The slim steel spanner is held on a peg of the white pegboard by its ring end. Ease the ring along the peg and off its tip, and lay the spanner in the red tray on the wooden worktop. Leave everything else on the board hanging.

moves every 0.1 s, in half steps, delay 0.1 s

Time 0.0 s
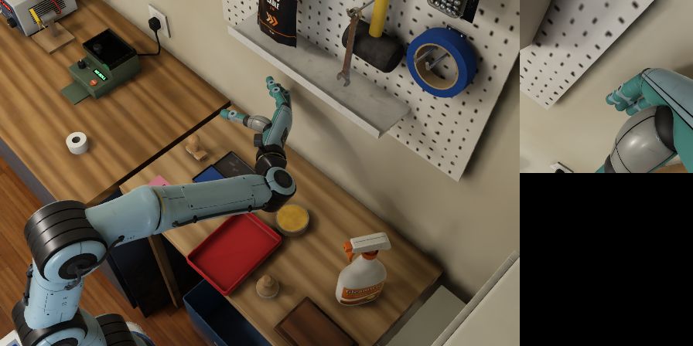C555 R491753476438511578578495563114t518487647i525624648m505625649r485625645l467623622e418709361

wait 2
Ri501500500r500488501l500497501
Ri502500500m502500500r500451492l502474508
Ri503500500r502430465l507437495
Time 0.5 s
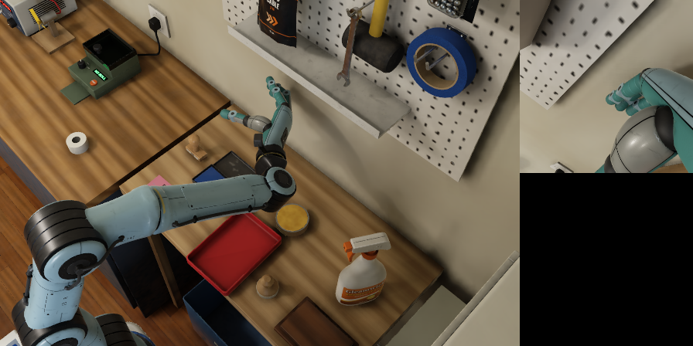C555 R491753476438511578578495563114t518487647i526624649m505625649r485617646l467620624e418709361

Rm502500500r503441437l509429462
Rr503473445l506454446
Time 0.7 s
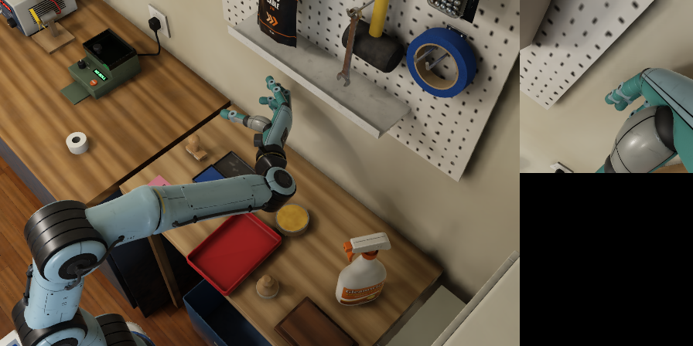C555 R491753476438511578578495563114t518487647i528624649m506625649r486561623l471574626e418709361

Rm501500500l502487457
Rl500500483
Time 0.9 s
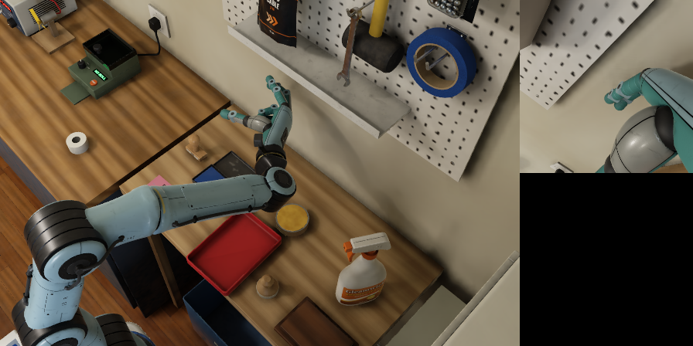C555 R491753476438511578578495563114t518487647i528624648m507625649r488548583l475545583e418709361

Ri500499500r500500498l500501493
R495490488t500503501i500494501m500496500
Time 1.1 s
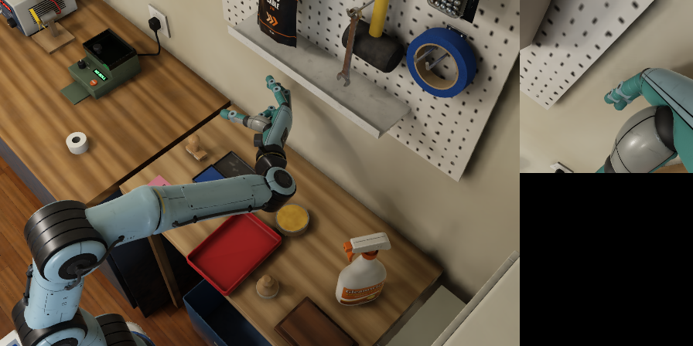C555 R491753476438511578578495563114t518487647i528624648m508625649r488548580l475545574e418709361

R485476468499502502500t500507501i500491501m500493500
R478454440497506500500t500510501i500489500m500490500
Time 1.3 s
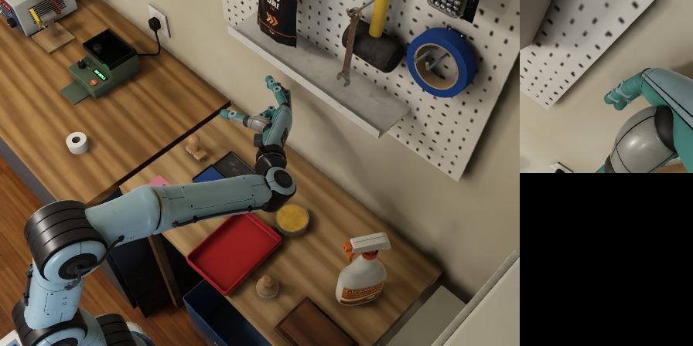C555 R491751474438511578578496563111t518490648i528618649m508621649r488548579l474546571e416709360

R475436417496508502500t500511500i500490500m500489500
R484422400496510502500t500510500i500490500m500489500
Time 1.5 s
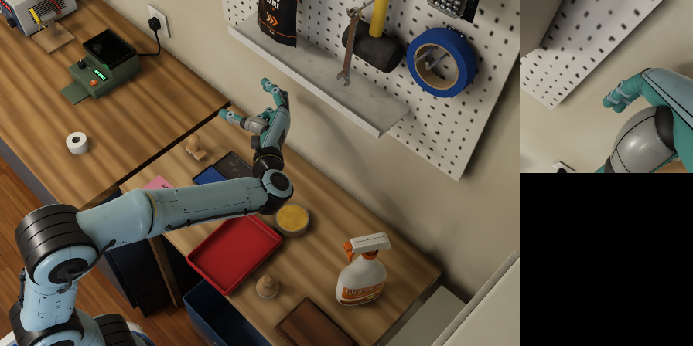C555 R489748470439511579579496561100t518496648i528612649m507616649r488548579l474546571e409708355

R495418394495510503500t500510500i500490500m500489500
R510414394493510502500t500511500i500489500m500490500
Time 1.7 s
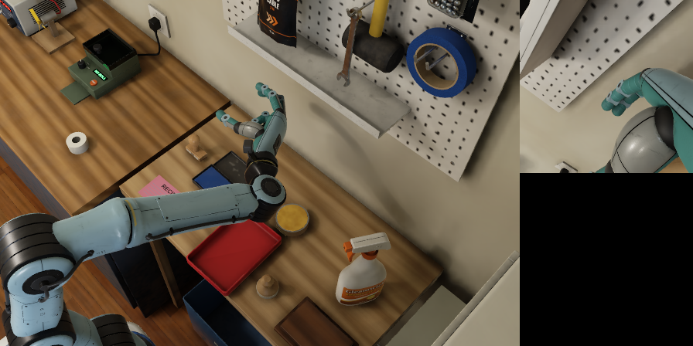C555 R488741461442512581581498559087t518502648i528606649m507609649r488548579l474546571e401707351

R522414397493510502500t500511500i500489500m500489500
R535414400493508502500t500510500i500489500m500489500
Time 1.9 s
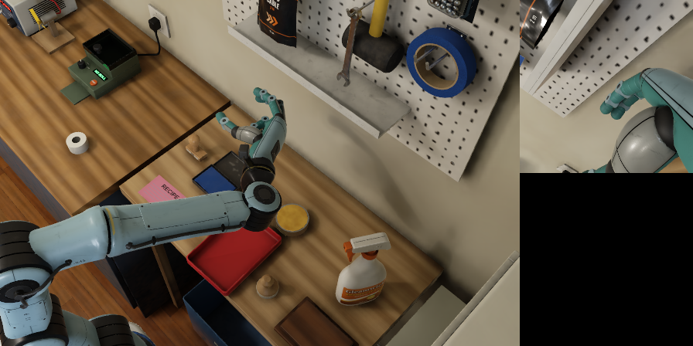C555 R489734452445513582583499556073t518509648i528599649m507602649r488548579l474546571e395707350

R545414404495508503500t500510500i500489500m500489500
R555416407495508503500t500510500i500489500m500489500
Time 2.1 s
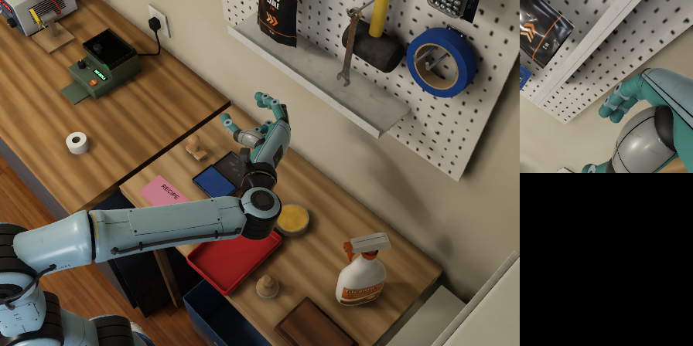C555 R492726443447514584584501554060t518515648i528592649m507595649r488548579l474546571e393706350

R562416411495510503500t500509500i500489500m500489500
R573418417495510503500t500510500i500489500m500489500
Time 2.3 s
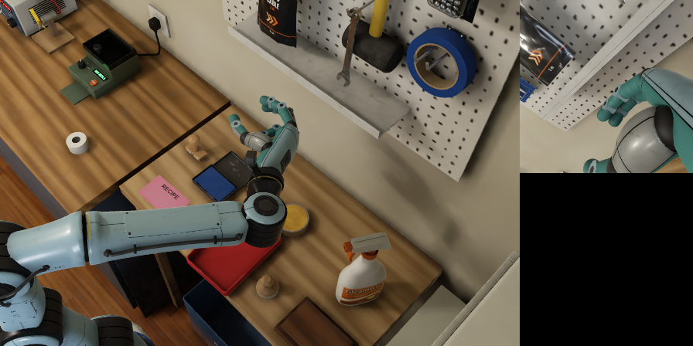C555 R497719435449515585586503551047t518522648i528585649m507588649r488548579l474546571e394706352

R580418421495510503500t500510500m500489500
R588422428495510503500t500511500i500494500m500493500
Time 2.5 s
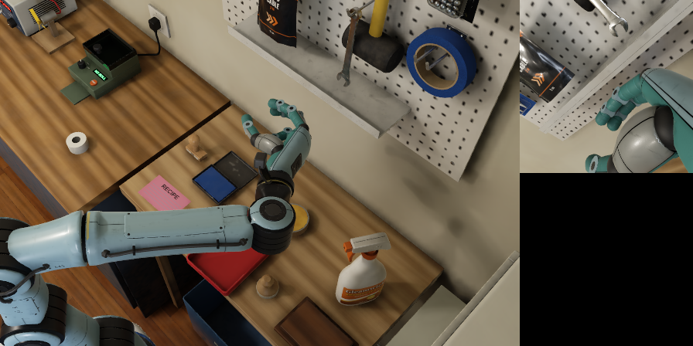C555 R503712428452516586588504548034t518527648i528578650m507581649r488548579l474546571e397705353

R594424433495512503500t500510500i500495500m500495500
R598424443495512503500t500505500m500496500
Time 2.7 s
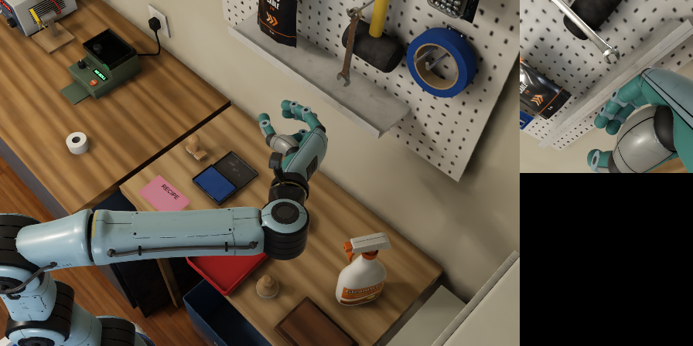C555 R511705422454518587589506545023t518534648i528575650m507576649r488548579l474546571e403704354

R605428451495514503500m500499500
R608432468495514503500t500506498i500497499m500496499r500500499l501501499
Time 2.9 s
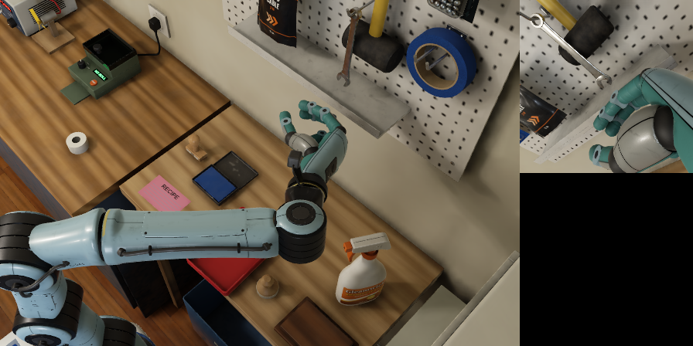C555 R520699417457519588590508542017t518537648i528572650m507573649r488548579l474546571e411704354

R614436486495516503500t500502500i500500499m500499500
R603450508493516505500i500501500
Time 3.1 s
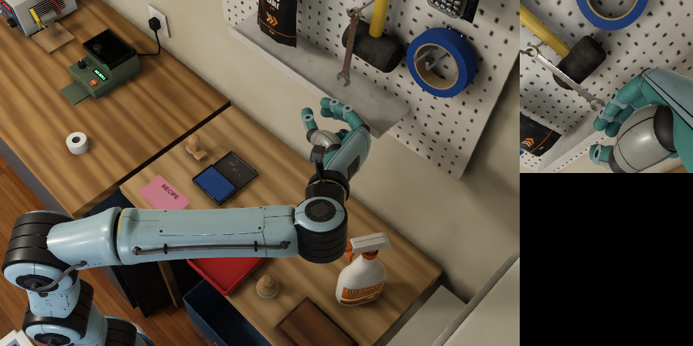C555 R529693414461521590592509538013t518540647i528571649m507572649r488548579l475547571e419704353

R578466526495516503500
R549482530496512502500
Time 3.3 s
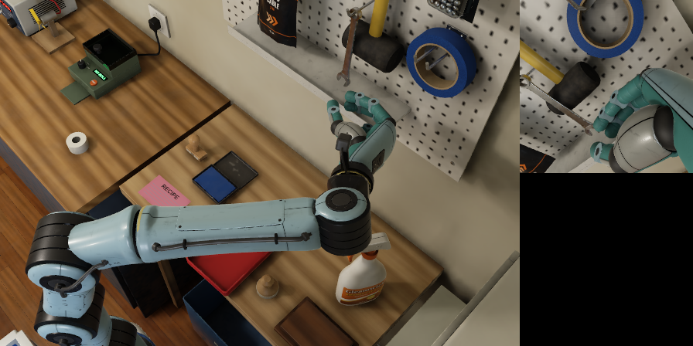C555 R539689415465522591593512534014t518539648i528572649m507572649r488548578l475547570e426705353

hold
R508498509
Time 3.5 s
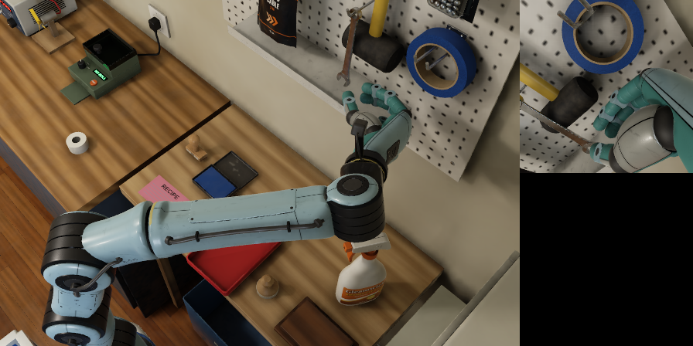C555 R543687417468524592594512530015t518539648i528572649m507572649r488548578l475547570e428705354

hold
hold
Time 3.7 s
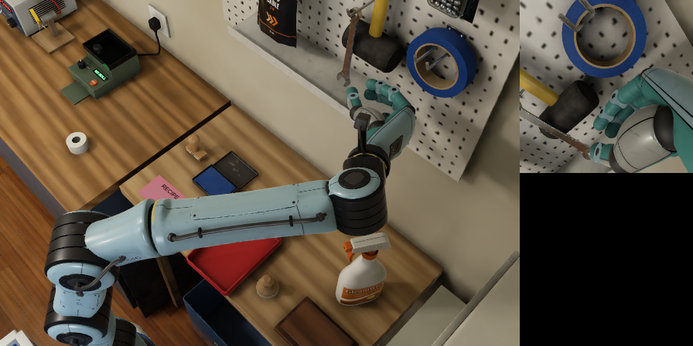C555 R543687418468524592595512530015t518539648i528572649m507572649r488548578l475547570e428705354

R499500504
R494504519
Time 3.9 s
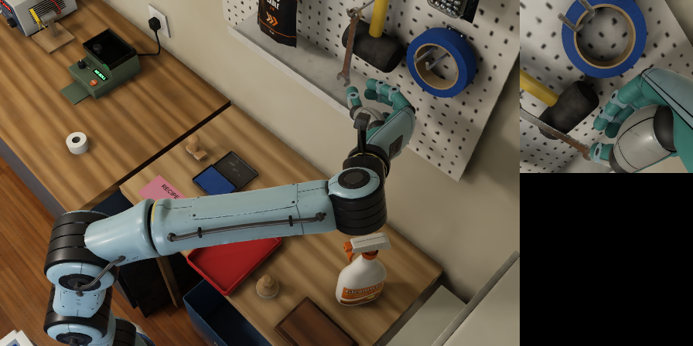C555 R543687418468523592595512530015t518539648i528572649m507572649r488548578l475547570e428705354

R490510536500502500500
R484514555
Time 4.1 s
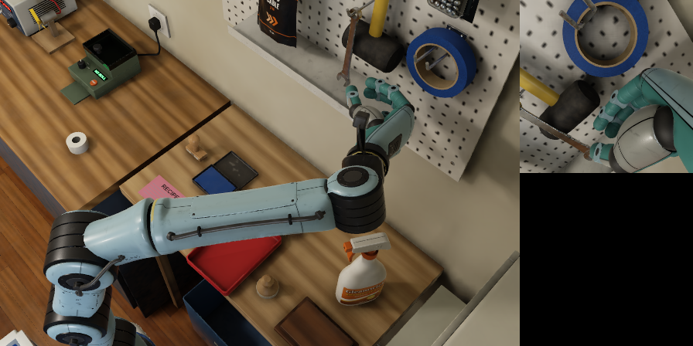C555 R542688422469523592595512529015t518539648i528572649m507572649r488548578l475547570e427705354

R481514564
R481514561
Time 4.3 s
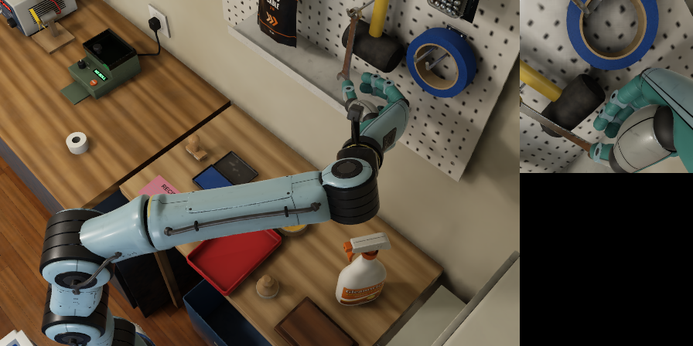C555 R541689426469523592595512529015t518539648i528572649m507572649r488548578l475547570e425705355

R484514555
R486510541
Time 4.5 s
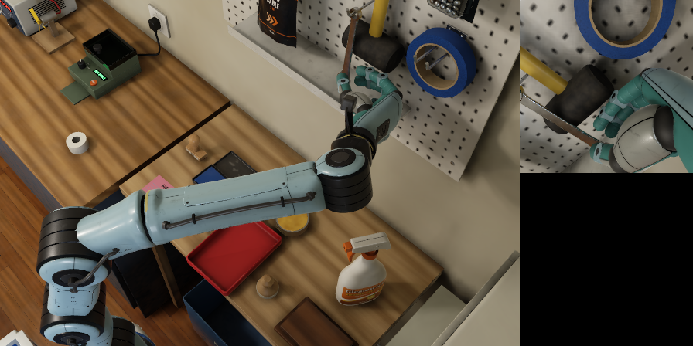C555 R540690431469523592595512529015t518539648i528572649m507572649r488548578l475547570e424705356

R489506528
R494504513
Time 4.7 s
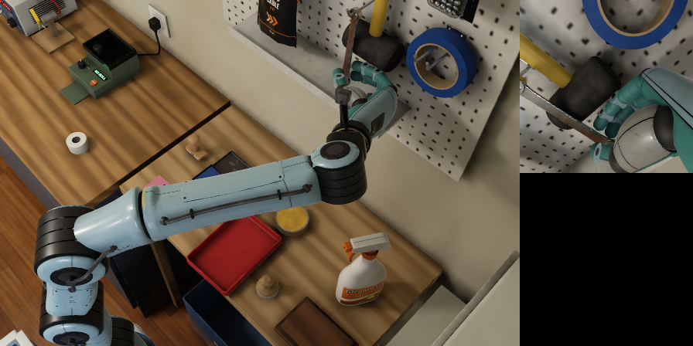C555 R538691434469523592595512529015t518539648i528572649m507572649r488548578l475547570e423704356

R498502506t500503500i500498500m500498500
Rt500506500i500495500m500495500
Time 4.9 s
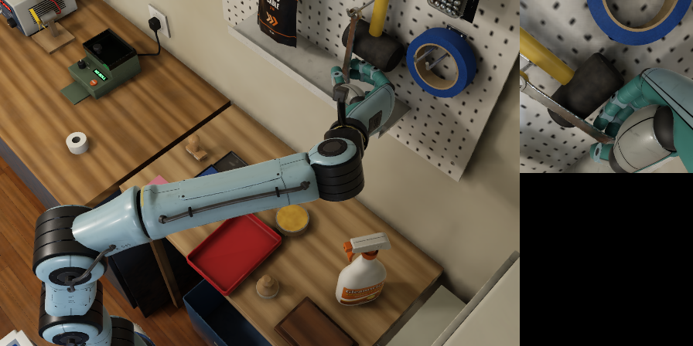C555 R538691435469523592595512529014t518540648i528572649m507572649r488548578l475547570e422704356

R498500499i500495500m500495500
R497498495t500506500i500494500m500495500
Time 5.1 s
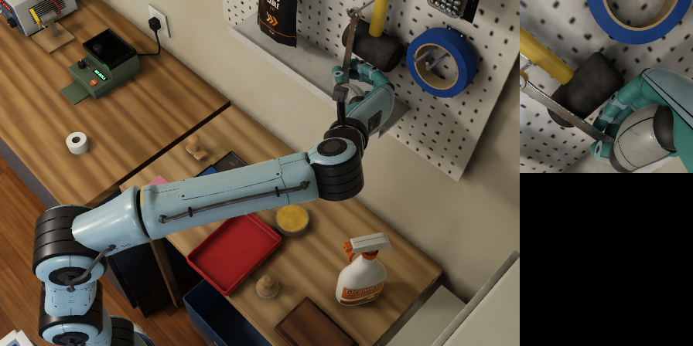C555 R538691435469523592595512529007t518544648i528568649m507568650r488548578l475547570e422704356

R494498492t500501500i500494500m500499500
R492498491i500494499
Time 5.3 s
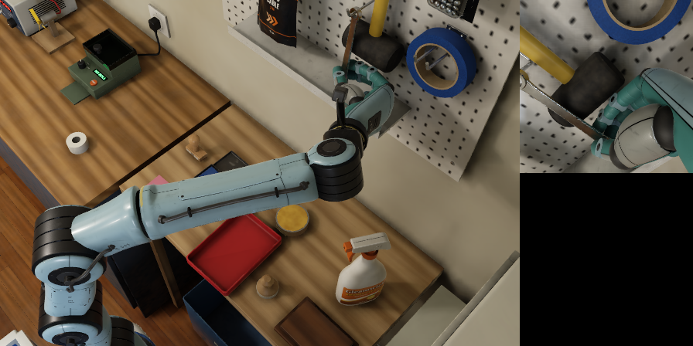C555 R538691434469523592595512529004t518545649i528565650m507567650r488548578l475547570e422704356

R492500491t500507498i499498499m500496498
Rt501517494i498495497m500492496r500501497l500500498
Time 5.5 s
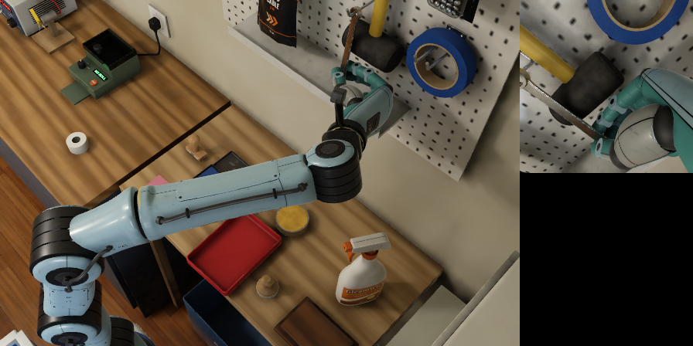C555 R537691433469523592595512529003t518544649i528564649m507567649r488548578l475547570e421704356

R497500495t502525490i498491496m499489495r500500496l500500497
R498500499t502525490i498489496m499489495
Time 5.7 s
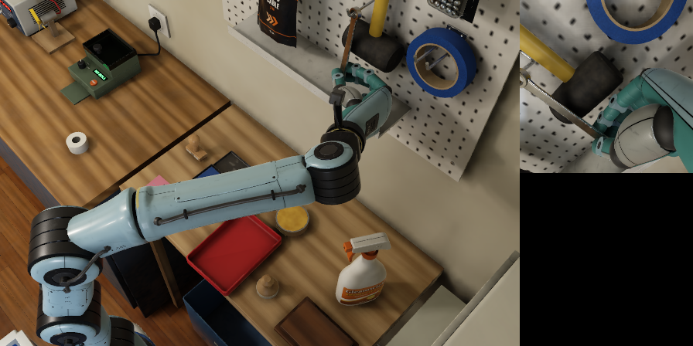C555 R537691433469523592595512529000t518547648i528564649m508566649r488548576l475547569e421704356

Rt502523491i498489496r500500497l501501497
Rm499489495r500500497l501501497
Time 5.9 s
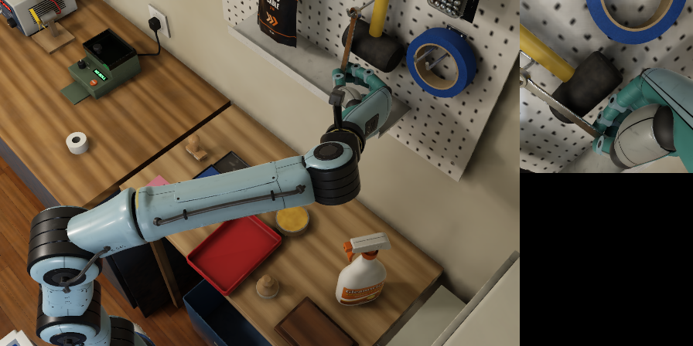C555 R537691433469523592595512529000t518548648i528564649m508566649r488548574l475547567e421704356

Rr500500497
Ri497489495r500501497l500500497
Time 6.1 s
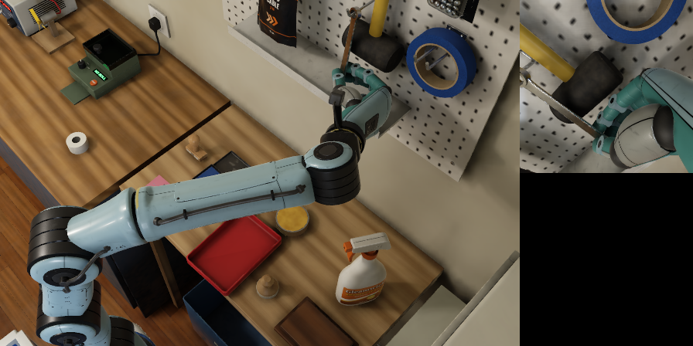C555 R537691433469523592595512529000t518548648i528564649m507566649r488548572l475548565e421704356

R498498499r500501497
R491494492496498505500r500501497l500501497
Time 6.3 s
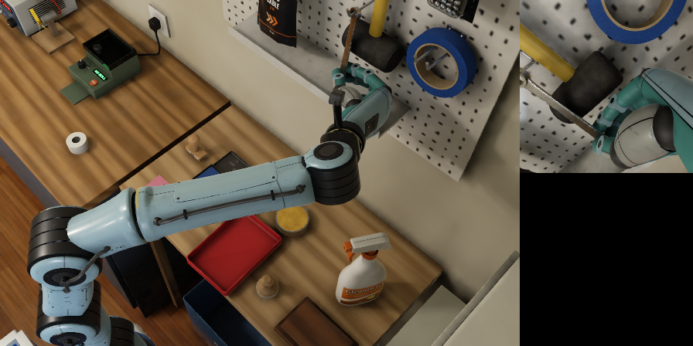C555 R537691433469523592595512529000t518547648i528564649m507565649r489548570l475548563e421704356

R483488483492496509500
R474486475488494516500r499501498l500501498
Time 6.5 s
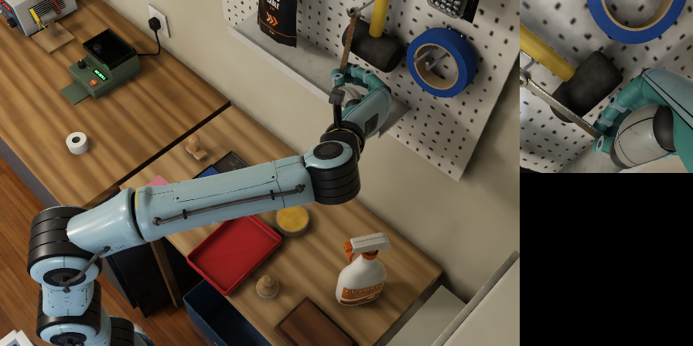C555 R535691432468524591594515529000t518547648i528564649m507565649r489549569l475549562e421704356

R470484471483492522500
R468482469479492527500
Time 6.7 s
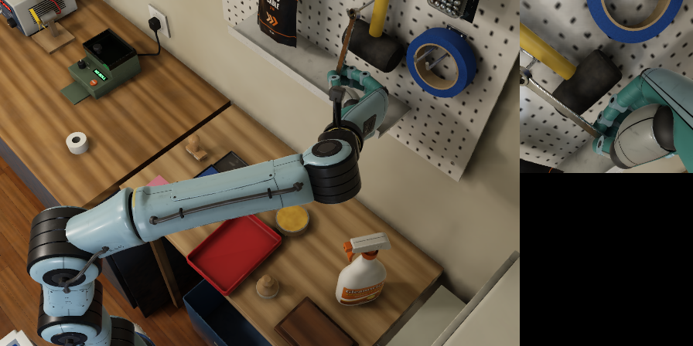C555 R533689429464526590593522530000t518547648i528564649m507565649r488549568l474549561e421704355

R470482471474492530500r500502499l500501499
R470478471474492530500
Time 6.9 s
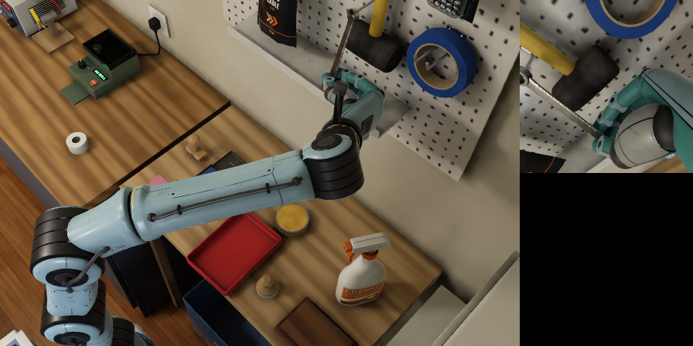C555 R530688426460529587590532530000t518547648i528564649m507565649r488550567l474549561e423704355

R471478472474492530500
R473476473475494529500
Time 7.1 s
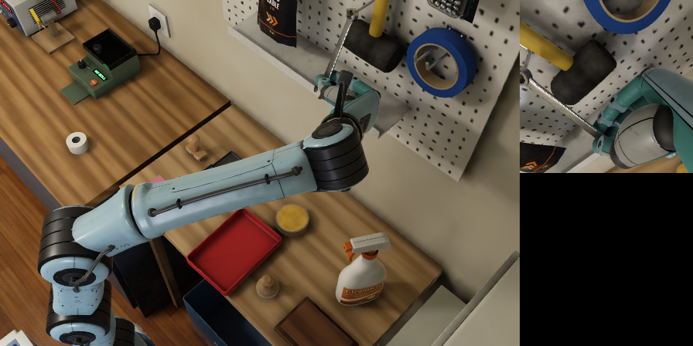C555 R527686424456532584586542529000t518547648i528564649m507565649r488551567l474550560e427704356

R476476476478496526500
R482478481483498520500
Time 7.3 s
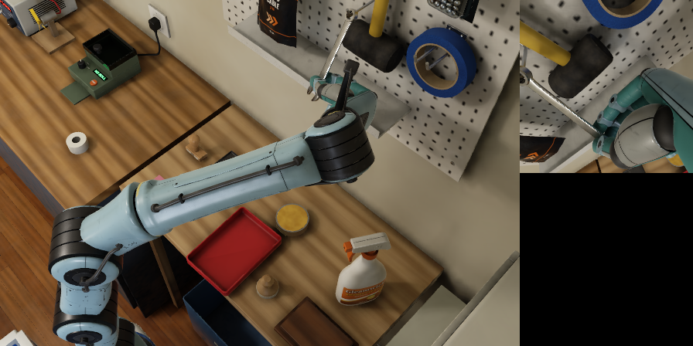C555 R525684421452534581582551526000t518547648i528564649m507565649r488551567l474550560e431705356

R485478487488498514500
R489478491493498508500
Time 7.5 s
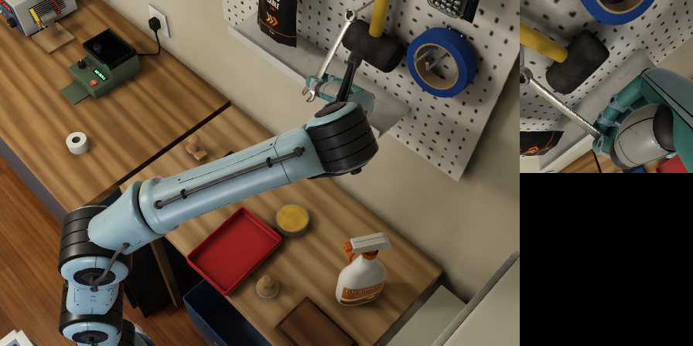C555 R523683420451535579579556524000t518547648i528564649m507565649r488551567l474550560e434705356

R491478492
R491476492
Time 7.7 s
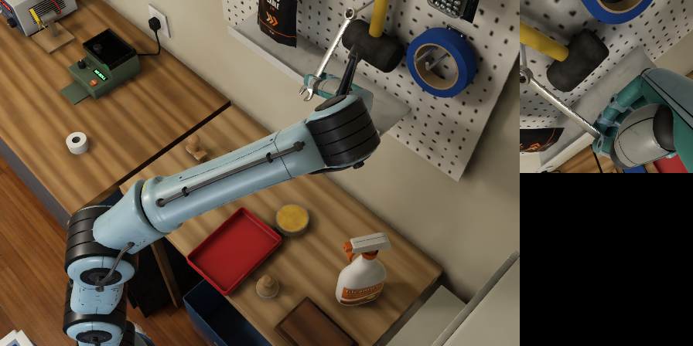C555 R522681419450536579578558524000t518547648i528564649m507565648r488551567l474550560e435706356

R491472492
R489470491
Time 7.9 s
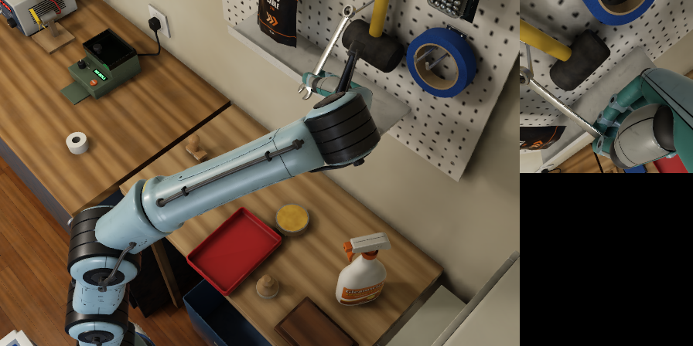C555 R521679419449536578578558524000t518547648i528564649m507565648r488551567l474550560e436706356

R488472489
R479480481
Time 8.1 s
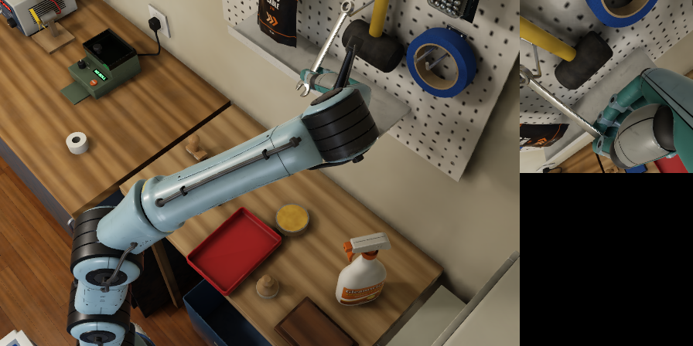C555 R521676418449536578578558524000t518547648i528564649m507565648r488551567l474550560e437706356

R468486469
R455494458
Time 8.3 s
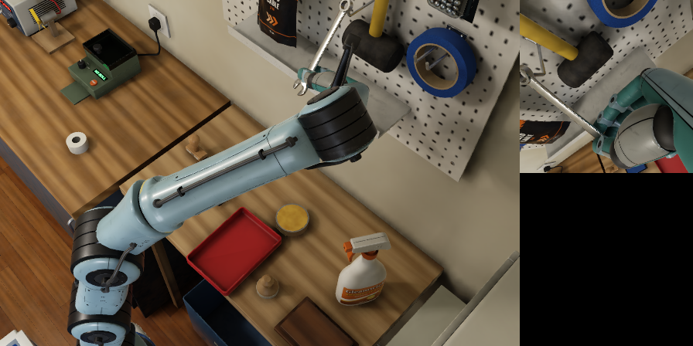C555 R518675416449536579578558524000t518547648i528564649m507565648r488551567l474550560e435706355

R450500454
R461504466
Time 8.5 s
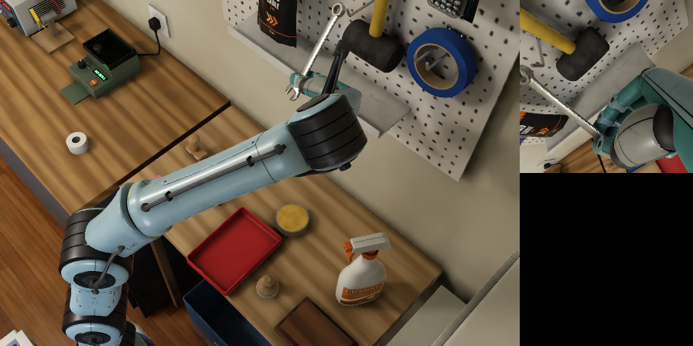C555 R513675410449535579578558524000t518547648i528564649m507565648r488551567l474550560e430704354

hold
hold
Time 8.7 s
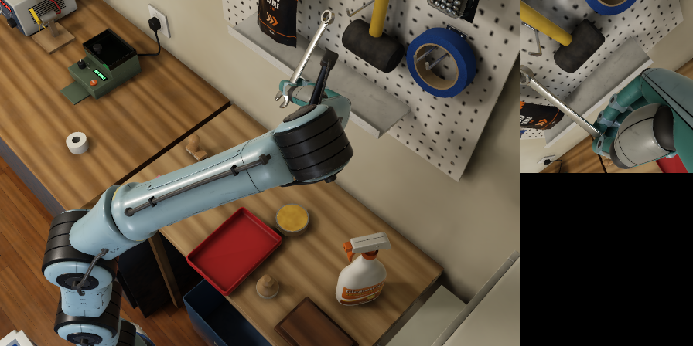C555 R511675409450535579578558524000t518547648i528564649m507565648r488551567l474550560e427704354

hold
hold
R492504493493502496500
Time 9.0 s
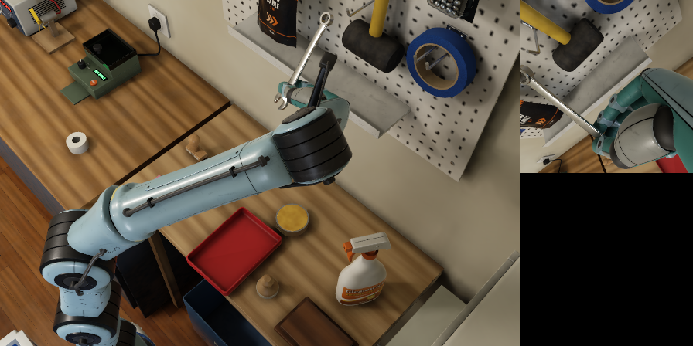C555 R512675409449536579578558524000t518547648i528564649m507565648r488551567l474550560e427704354

R484512488485506490500
R471524482475508483500
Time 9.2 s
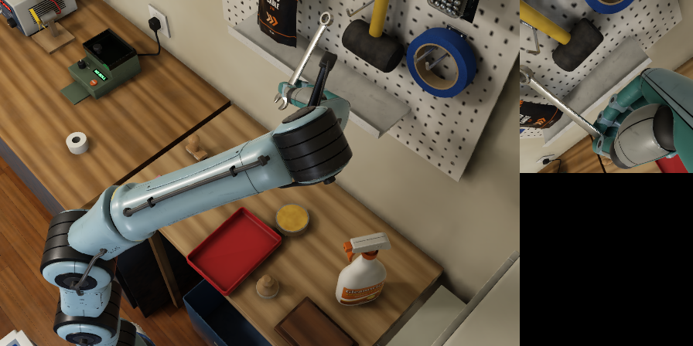C555 R511676409450538578579557522000t518547648i528564649m507565648r488551567l474550560e425704354

R465536480469510478500
R460548478464512474500
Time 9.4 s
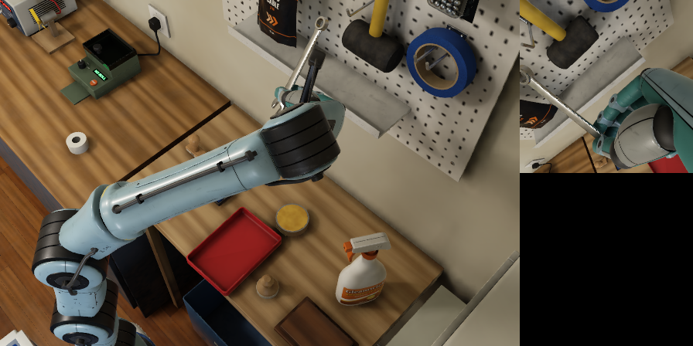C555 R509678407454546576582555516000t518547648i528564649m507565648r488551567l474550560e419703354

R458558479463512473500
R458568481460512473500
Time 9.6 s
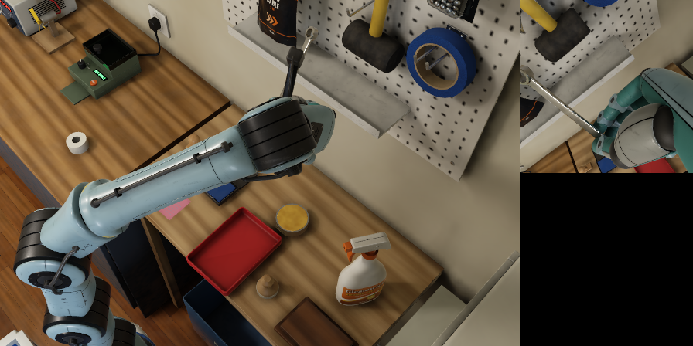C555 R506683405461557572587549508000t518547648i528564649m507565648r488551567l474550560e410702354

R456576483460512473500
R457584486460514473500
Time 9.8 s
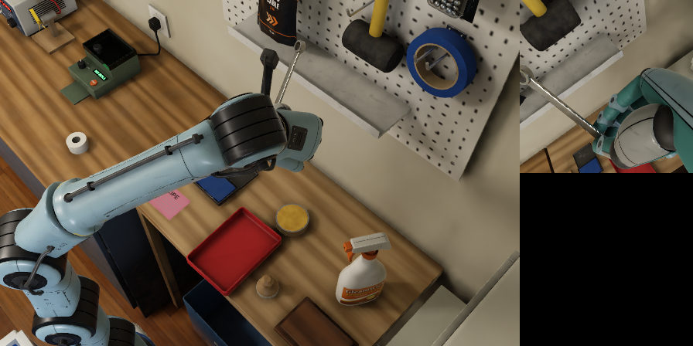C555 R503690403468568567590543500000t518547648i528564649m507565648r488551567l474550560e400702353

R455590487462514474500
R458598490462514474500
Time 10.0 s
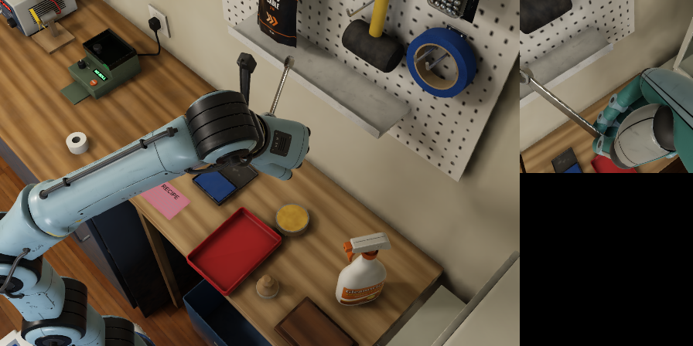C555 R499698402477577559593535492000t518547648i528564649m507565648r488551567l474550560e390704350

R457604491460512473500
R457610494461512471500
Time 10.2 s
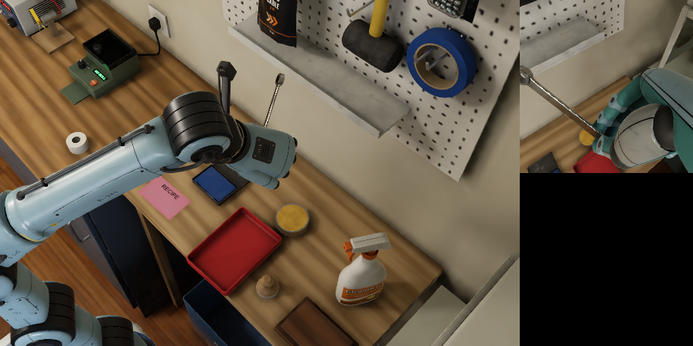C555 R495709400487586549595524483000t518547648i528564649m507565648r488551567l474550560e381706346

R459616496461512471500
R460620497463512473500
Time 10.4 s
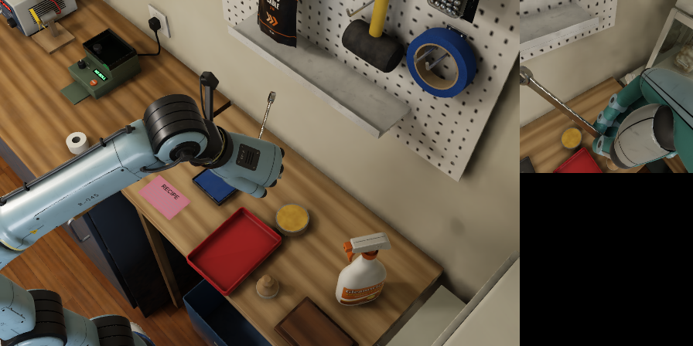C555 R492719399496592539596514477000t518547648i528564649m507565648r488551567l474550560e373708339

R460624500462512474500
R462626501462512474500
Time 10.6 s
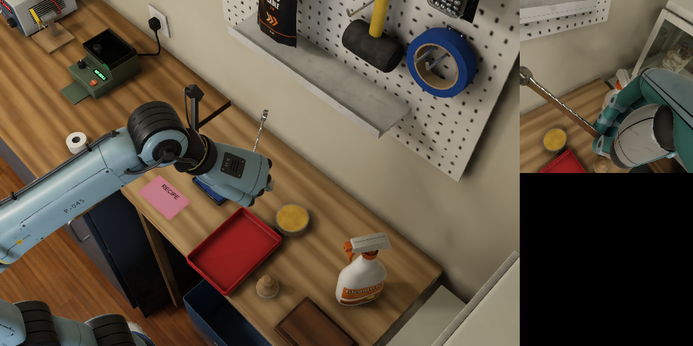C555 R490728398503595531596506474000t518547648i528564649m507565648r488551567l474550560e370711330

R465628501462512474500
R469630502463512473500
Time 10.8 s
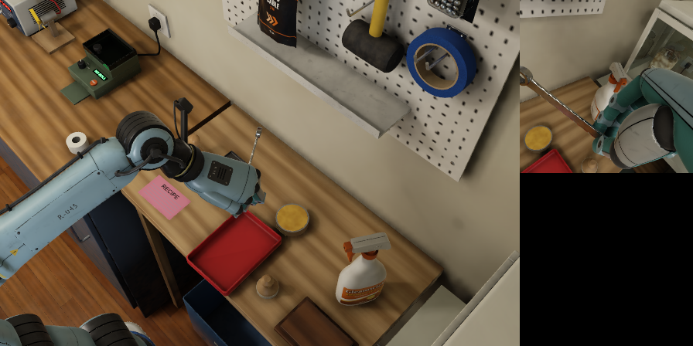C555 R487739398511597520595495470000t518547648i528564649m507565648r488551567l474550560e372713321

R472630502464512474500
R475632504464512474500
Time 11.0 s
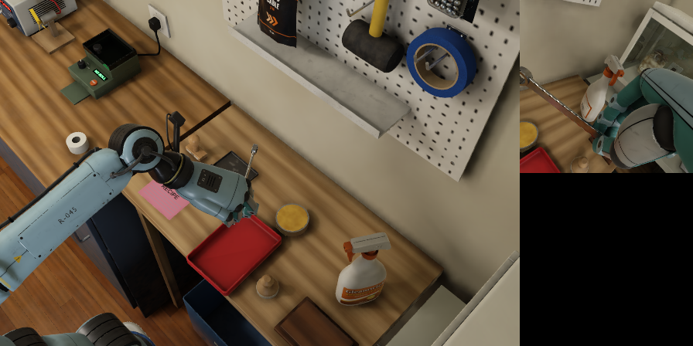C555 R484750398520598508593484468000t518547648i528564649m507565648r488551567l474550560e376715314

R476632506463512475500
R479636506463512475500
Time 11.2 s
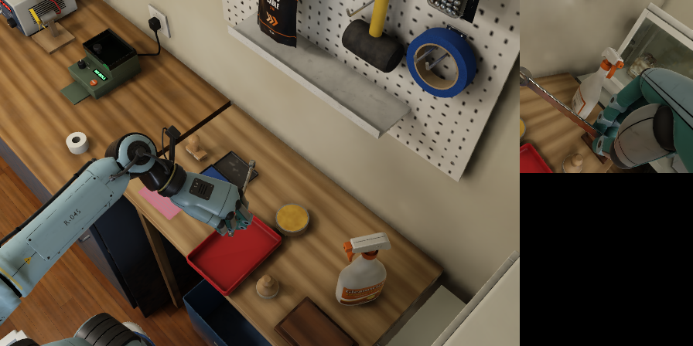C555 R482765397529595494589470467000t518547648i528564649m507565648r488551567l474550560e383715312

R481636507463512475500
R485636505463512475500
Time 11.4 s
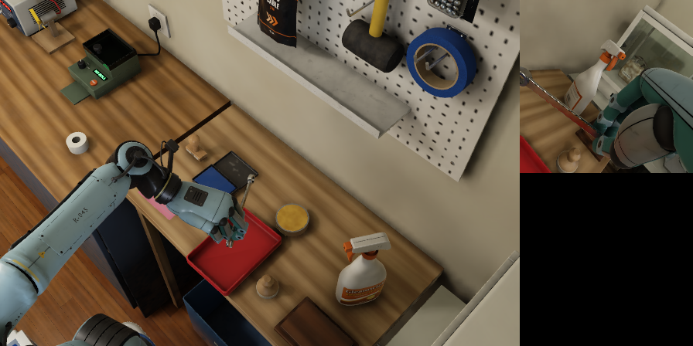C555 R481774397535593485587462467000t518547648i528564649m507565648r488551567l474550560e390714316

R486632507465512477500e571472616
R492612506470512479500e557476620
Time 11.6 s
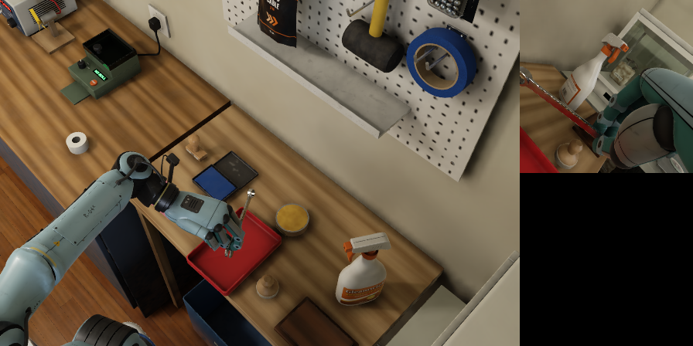C555 R480785397541587474582452469000t518547648i528564649m507565648r488551567l474550560e396712325

R496584505476508484500
R499548502487506491500
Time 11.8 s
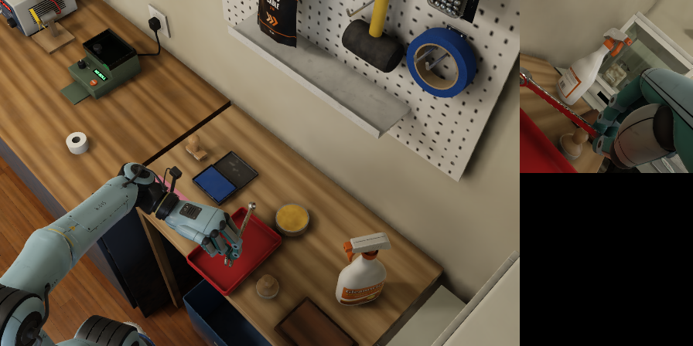C555 R479795398546582465578444471000t518547648i528564649m507565648r488551567l474550560e401710335

hold
hold
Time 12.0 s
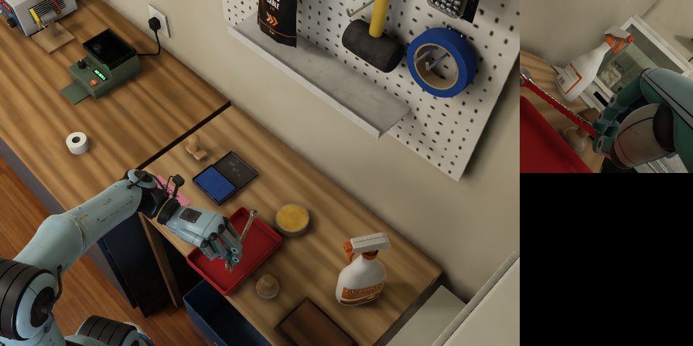C555 R479799397547579460576441472000t518547648i528564649m507565648r488551567l474550560e402710339

hold
R500516500503500505500
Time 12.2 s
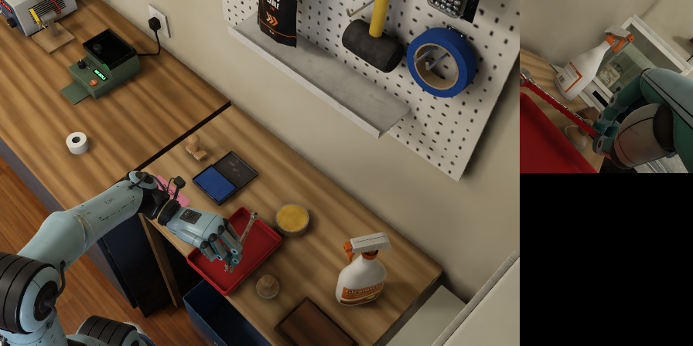C555 R479799397547579460575441472000t518547648i528564649m507565648r488551567l474550560e402710339

R498536499506500508500
R498556499509500511500
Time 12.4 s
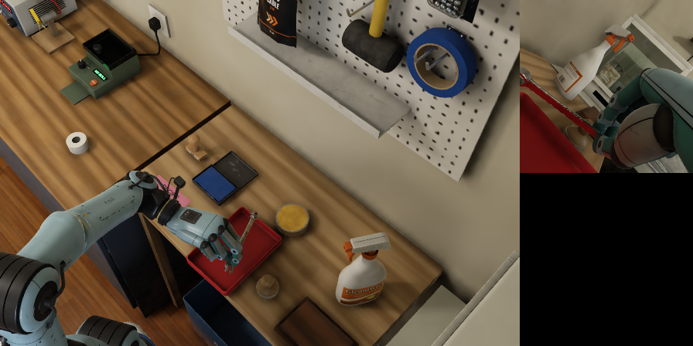C555 R479800397546580461576442471000t518547648i528564649m507565648r488551567l474550560e402710340

R498564499509502511500
R500558500508502509500
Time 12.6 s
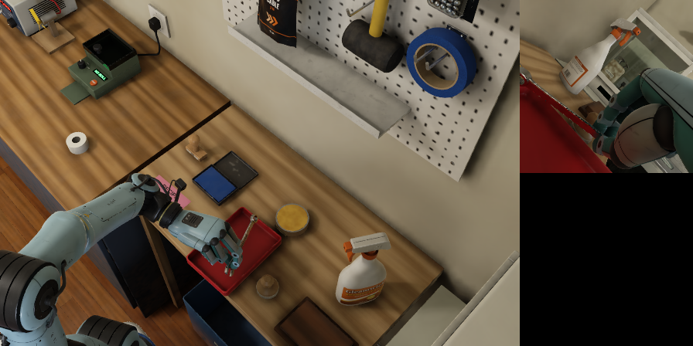C555 R479806397543582463578445470000t518547648i528564649m507565648r488551567l474550560e402710341

R500546500
R499530502503500503500
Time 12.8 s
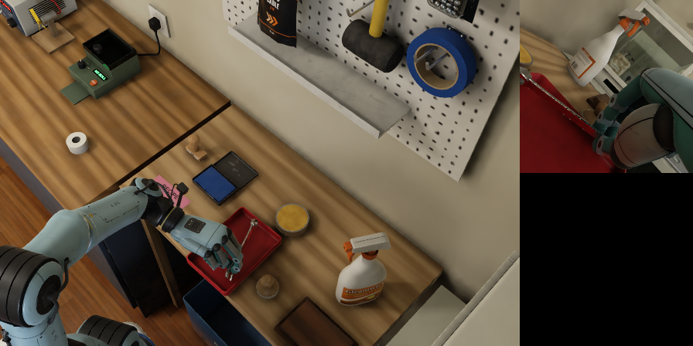C555 R479811397541584464579448468000t518547648i528564649m507565648r488551567l474550560e403710344

R497520500
hold
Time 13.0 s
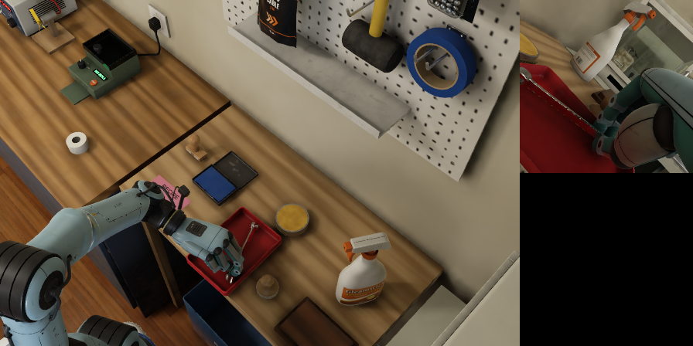C555 R479813398540584465579449468000t518548648i528564649m507565649r488551567l474550560e403710345

R500508500
Rt502521491m499488494
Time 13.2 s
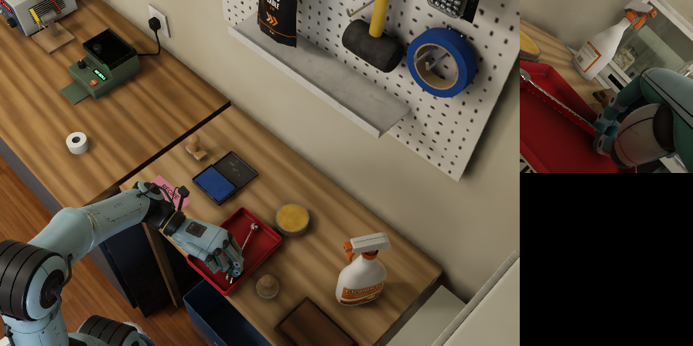C555 R478814398540584465579449468000t518549647i528565649m507566649r488551567l474550560e403710345

hold
hold
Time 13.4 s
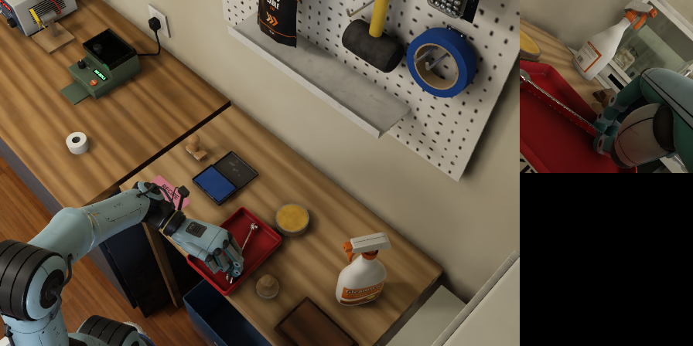C555 R478814398540585465580449468000t517549647i528565649m507566649r488551567l474550560e403710345

R498504499t501510496i499494498m500494497
R497502500t500500501i500499500m501500500
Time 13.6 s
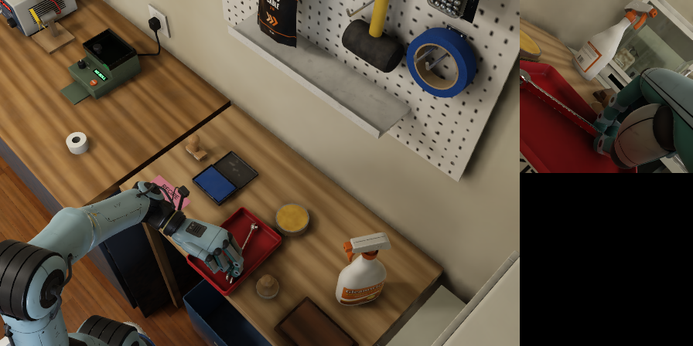C555 R478814398540585465580449468000t517549647i528565649m507566649r488551567l474550560e403710345

R493500502t500499500i500501500
R488500505m500500499
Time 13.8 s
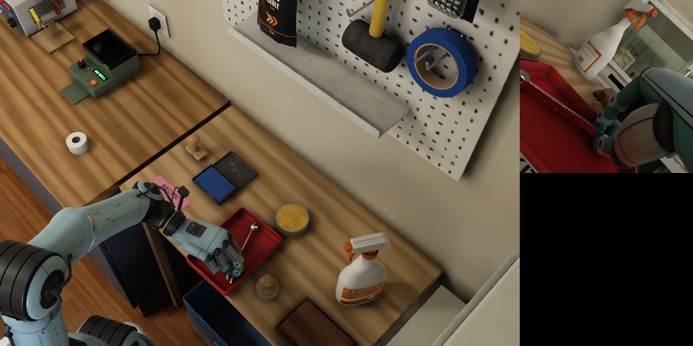C555 R478814398540585465580449468001t517549648i529567650m507568650r488551567l474550560e403710345

R482500505t500498500i499500499m499500499
R481500507t500498500i500500499
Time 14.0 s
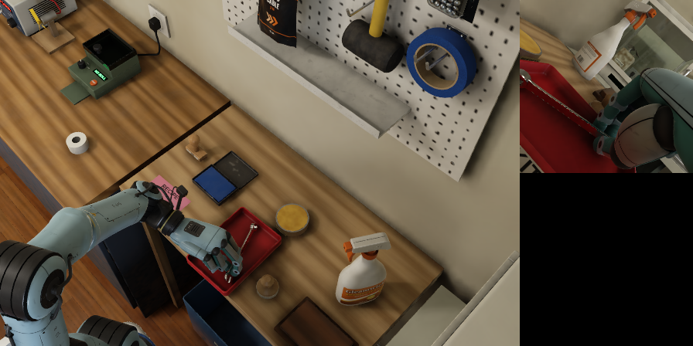C555 R476814398540585465580449468002t517548647i528568649m507569649r488551567l474550560e403710345

R479498508t500494500i500503499m500503500
R479496508t500494500m500503500
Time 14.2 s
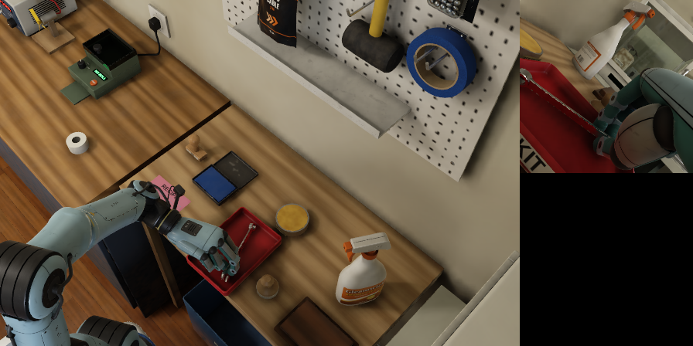C555 R475814399540585465579449468004t517547647i528569649m507569649r488551567l474550560e404710345

R482488508t500494500i500503500
R483474507t500495501i500501500m500499500
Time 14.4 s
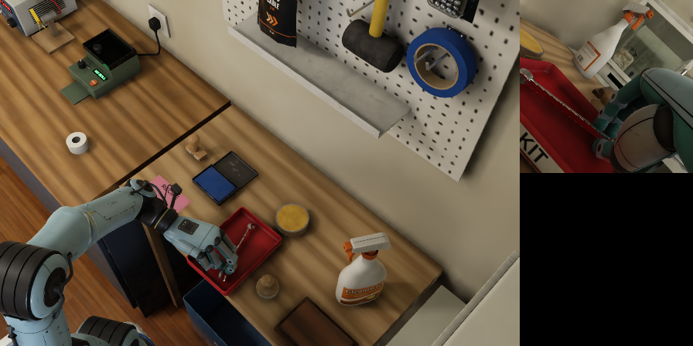C555 R473813400540585465580449468010t517543647i528571649m507572649r488551567l474550560e404710344

R483446507r500500501l500500501
R481420507t500499500i500499500r500497504l500499502
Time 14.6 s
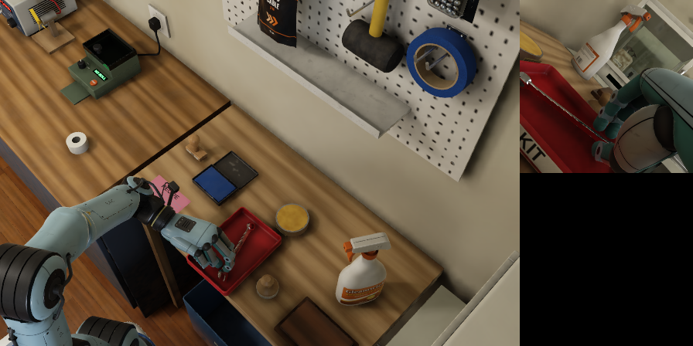C555 R472809400540585465580449468012t517541648i528571649m507570649r488551567l474550560e404710342

R479394508t501500500m501500500r500498508l501497506
R479382508r500500505l501497507
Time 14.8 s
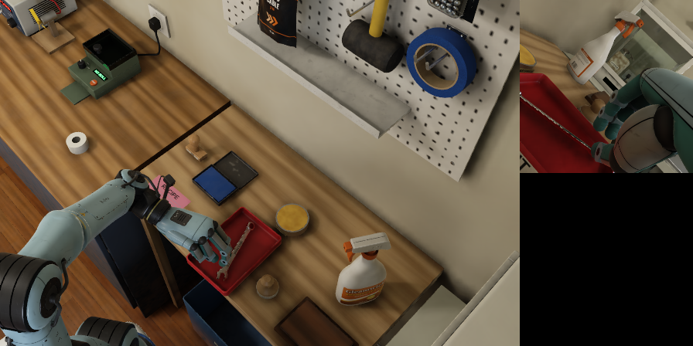C555 R470801401540585465580449468011t517541647i528570649m507570649r488548571l474549563e403710337

R481392507r500500503l500499504
R485414505r500500502l500500503
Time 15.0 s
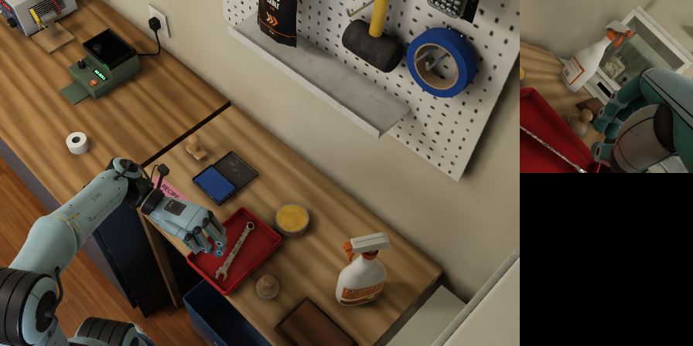C555 R468791402540585465580449468012t518541647i528570649m508570649r488549573l474547567e402710331

R490448502r500500502
Rr500500502l501500502
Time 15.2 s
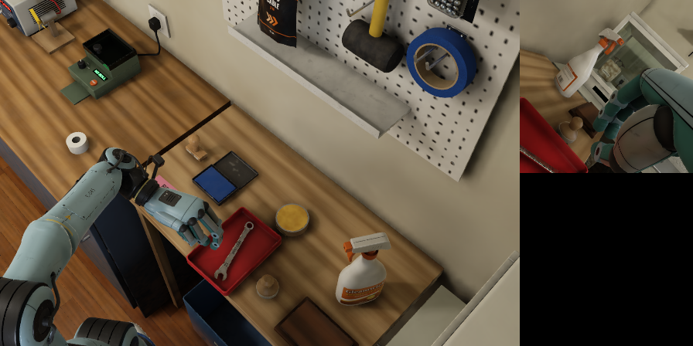C555 R467785402540585465580449468012t518541647i528570649m508570649r488549575l474547568e402710329

Rr500500502l501500502
Rr500500502
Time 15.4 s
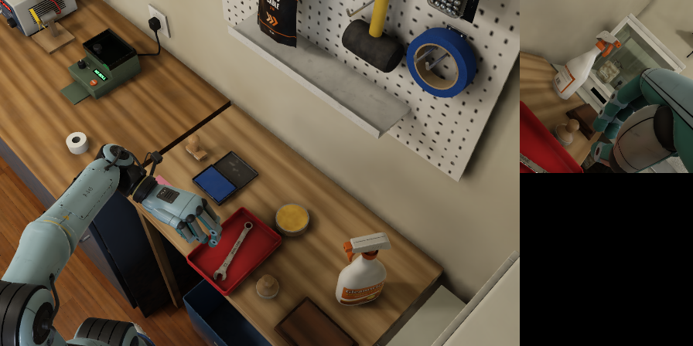C555 R467784402540585465580449468012t518541647i528570649m508570649r488549576l474547569e402710328

Rr500499502
Rl500499501
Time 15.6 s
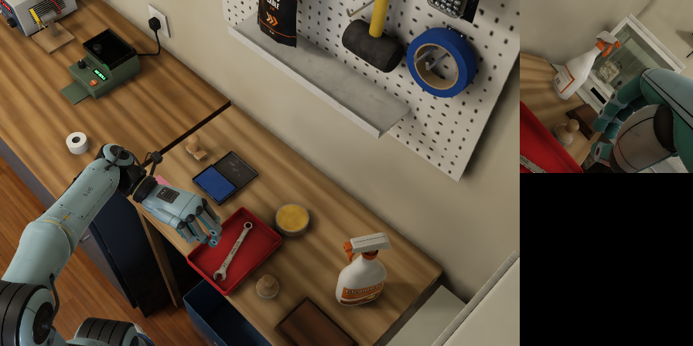C555 R467784402540585465580449468012t518541647i528570649m508570649r488549577l475547570e402710329

Rr500499501
hold
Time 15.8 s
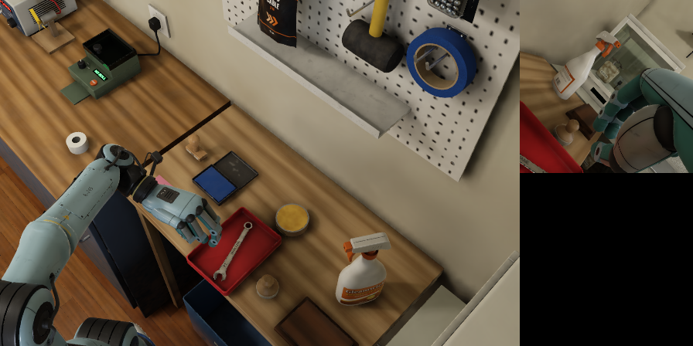C555 R467784402540585465580449468012t518541647i528570649m508570649r488548578l474546571e402710329

hold
hold
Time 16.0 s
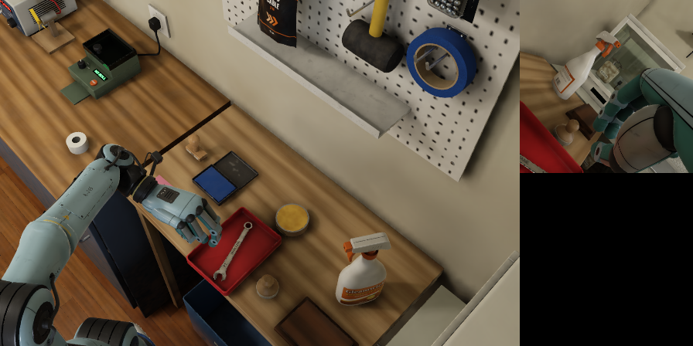C555 R467784402540585465580449468012t518541647i528570649m508570649r488548578l474546571e402710329

hold
hold
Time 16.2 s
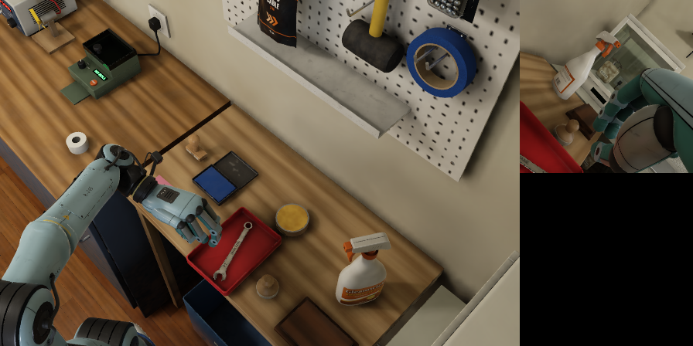C555 R467784402540585465580449468012t518541647i528570649m508570649r488548578l474546571e402710329

done
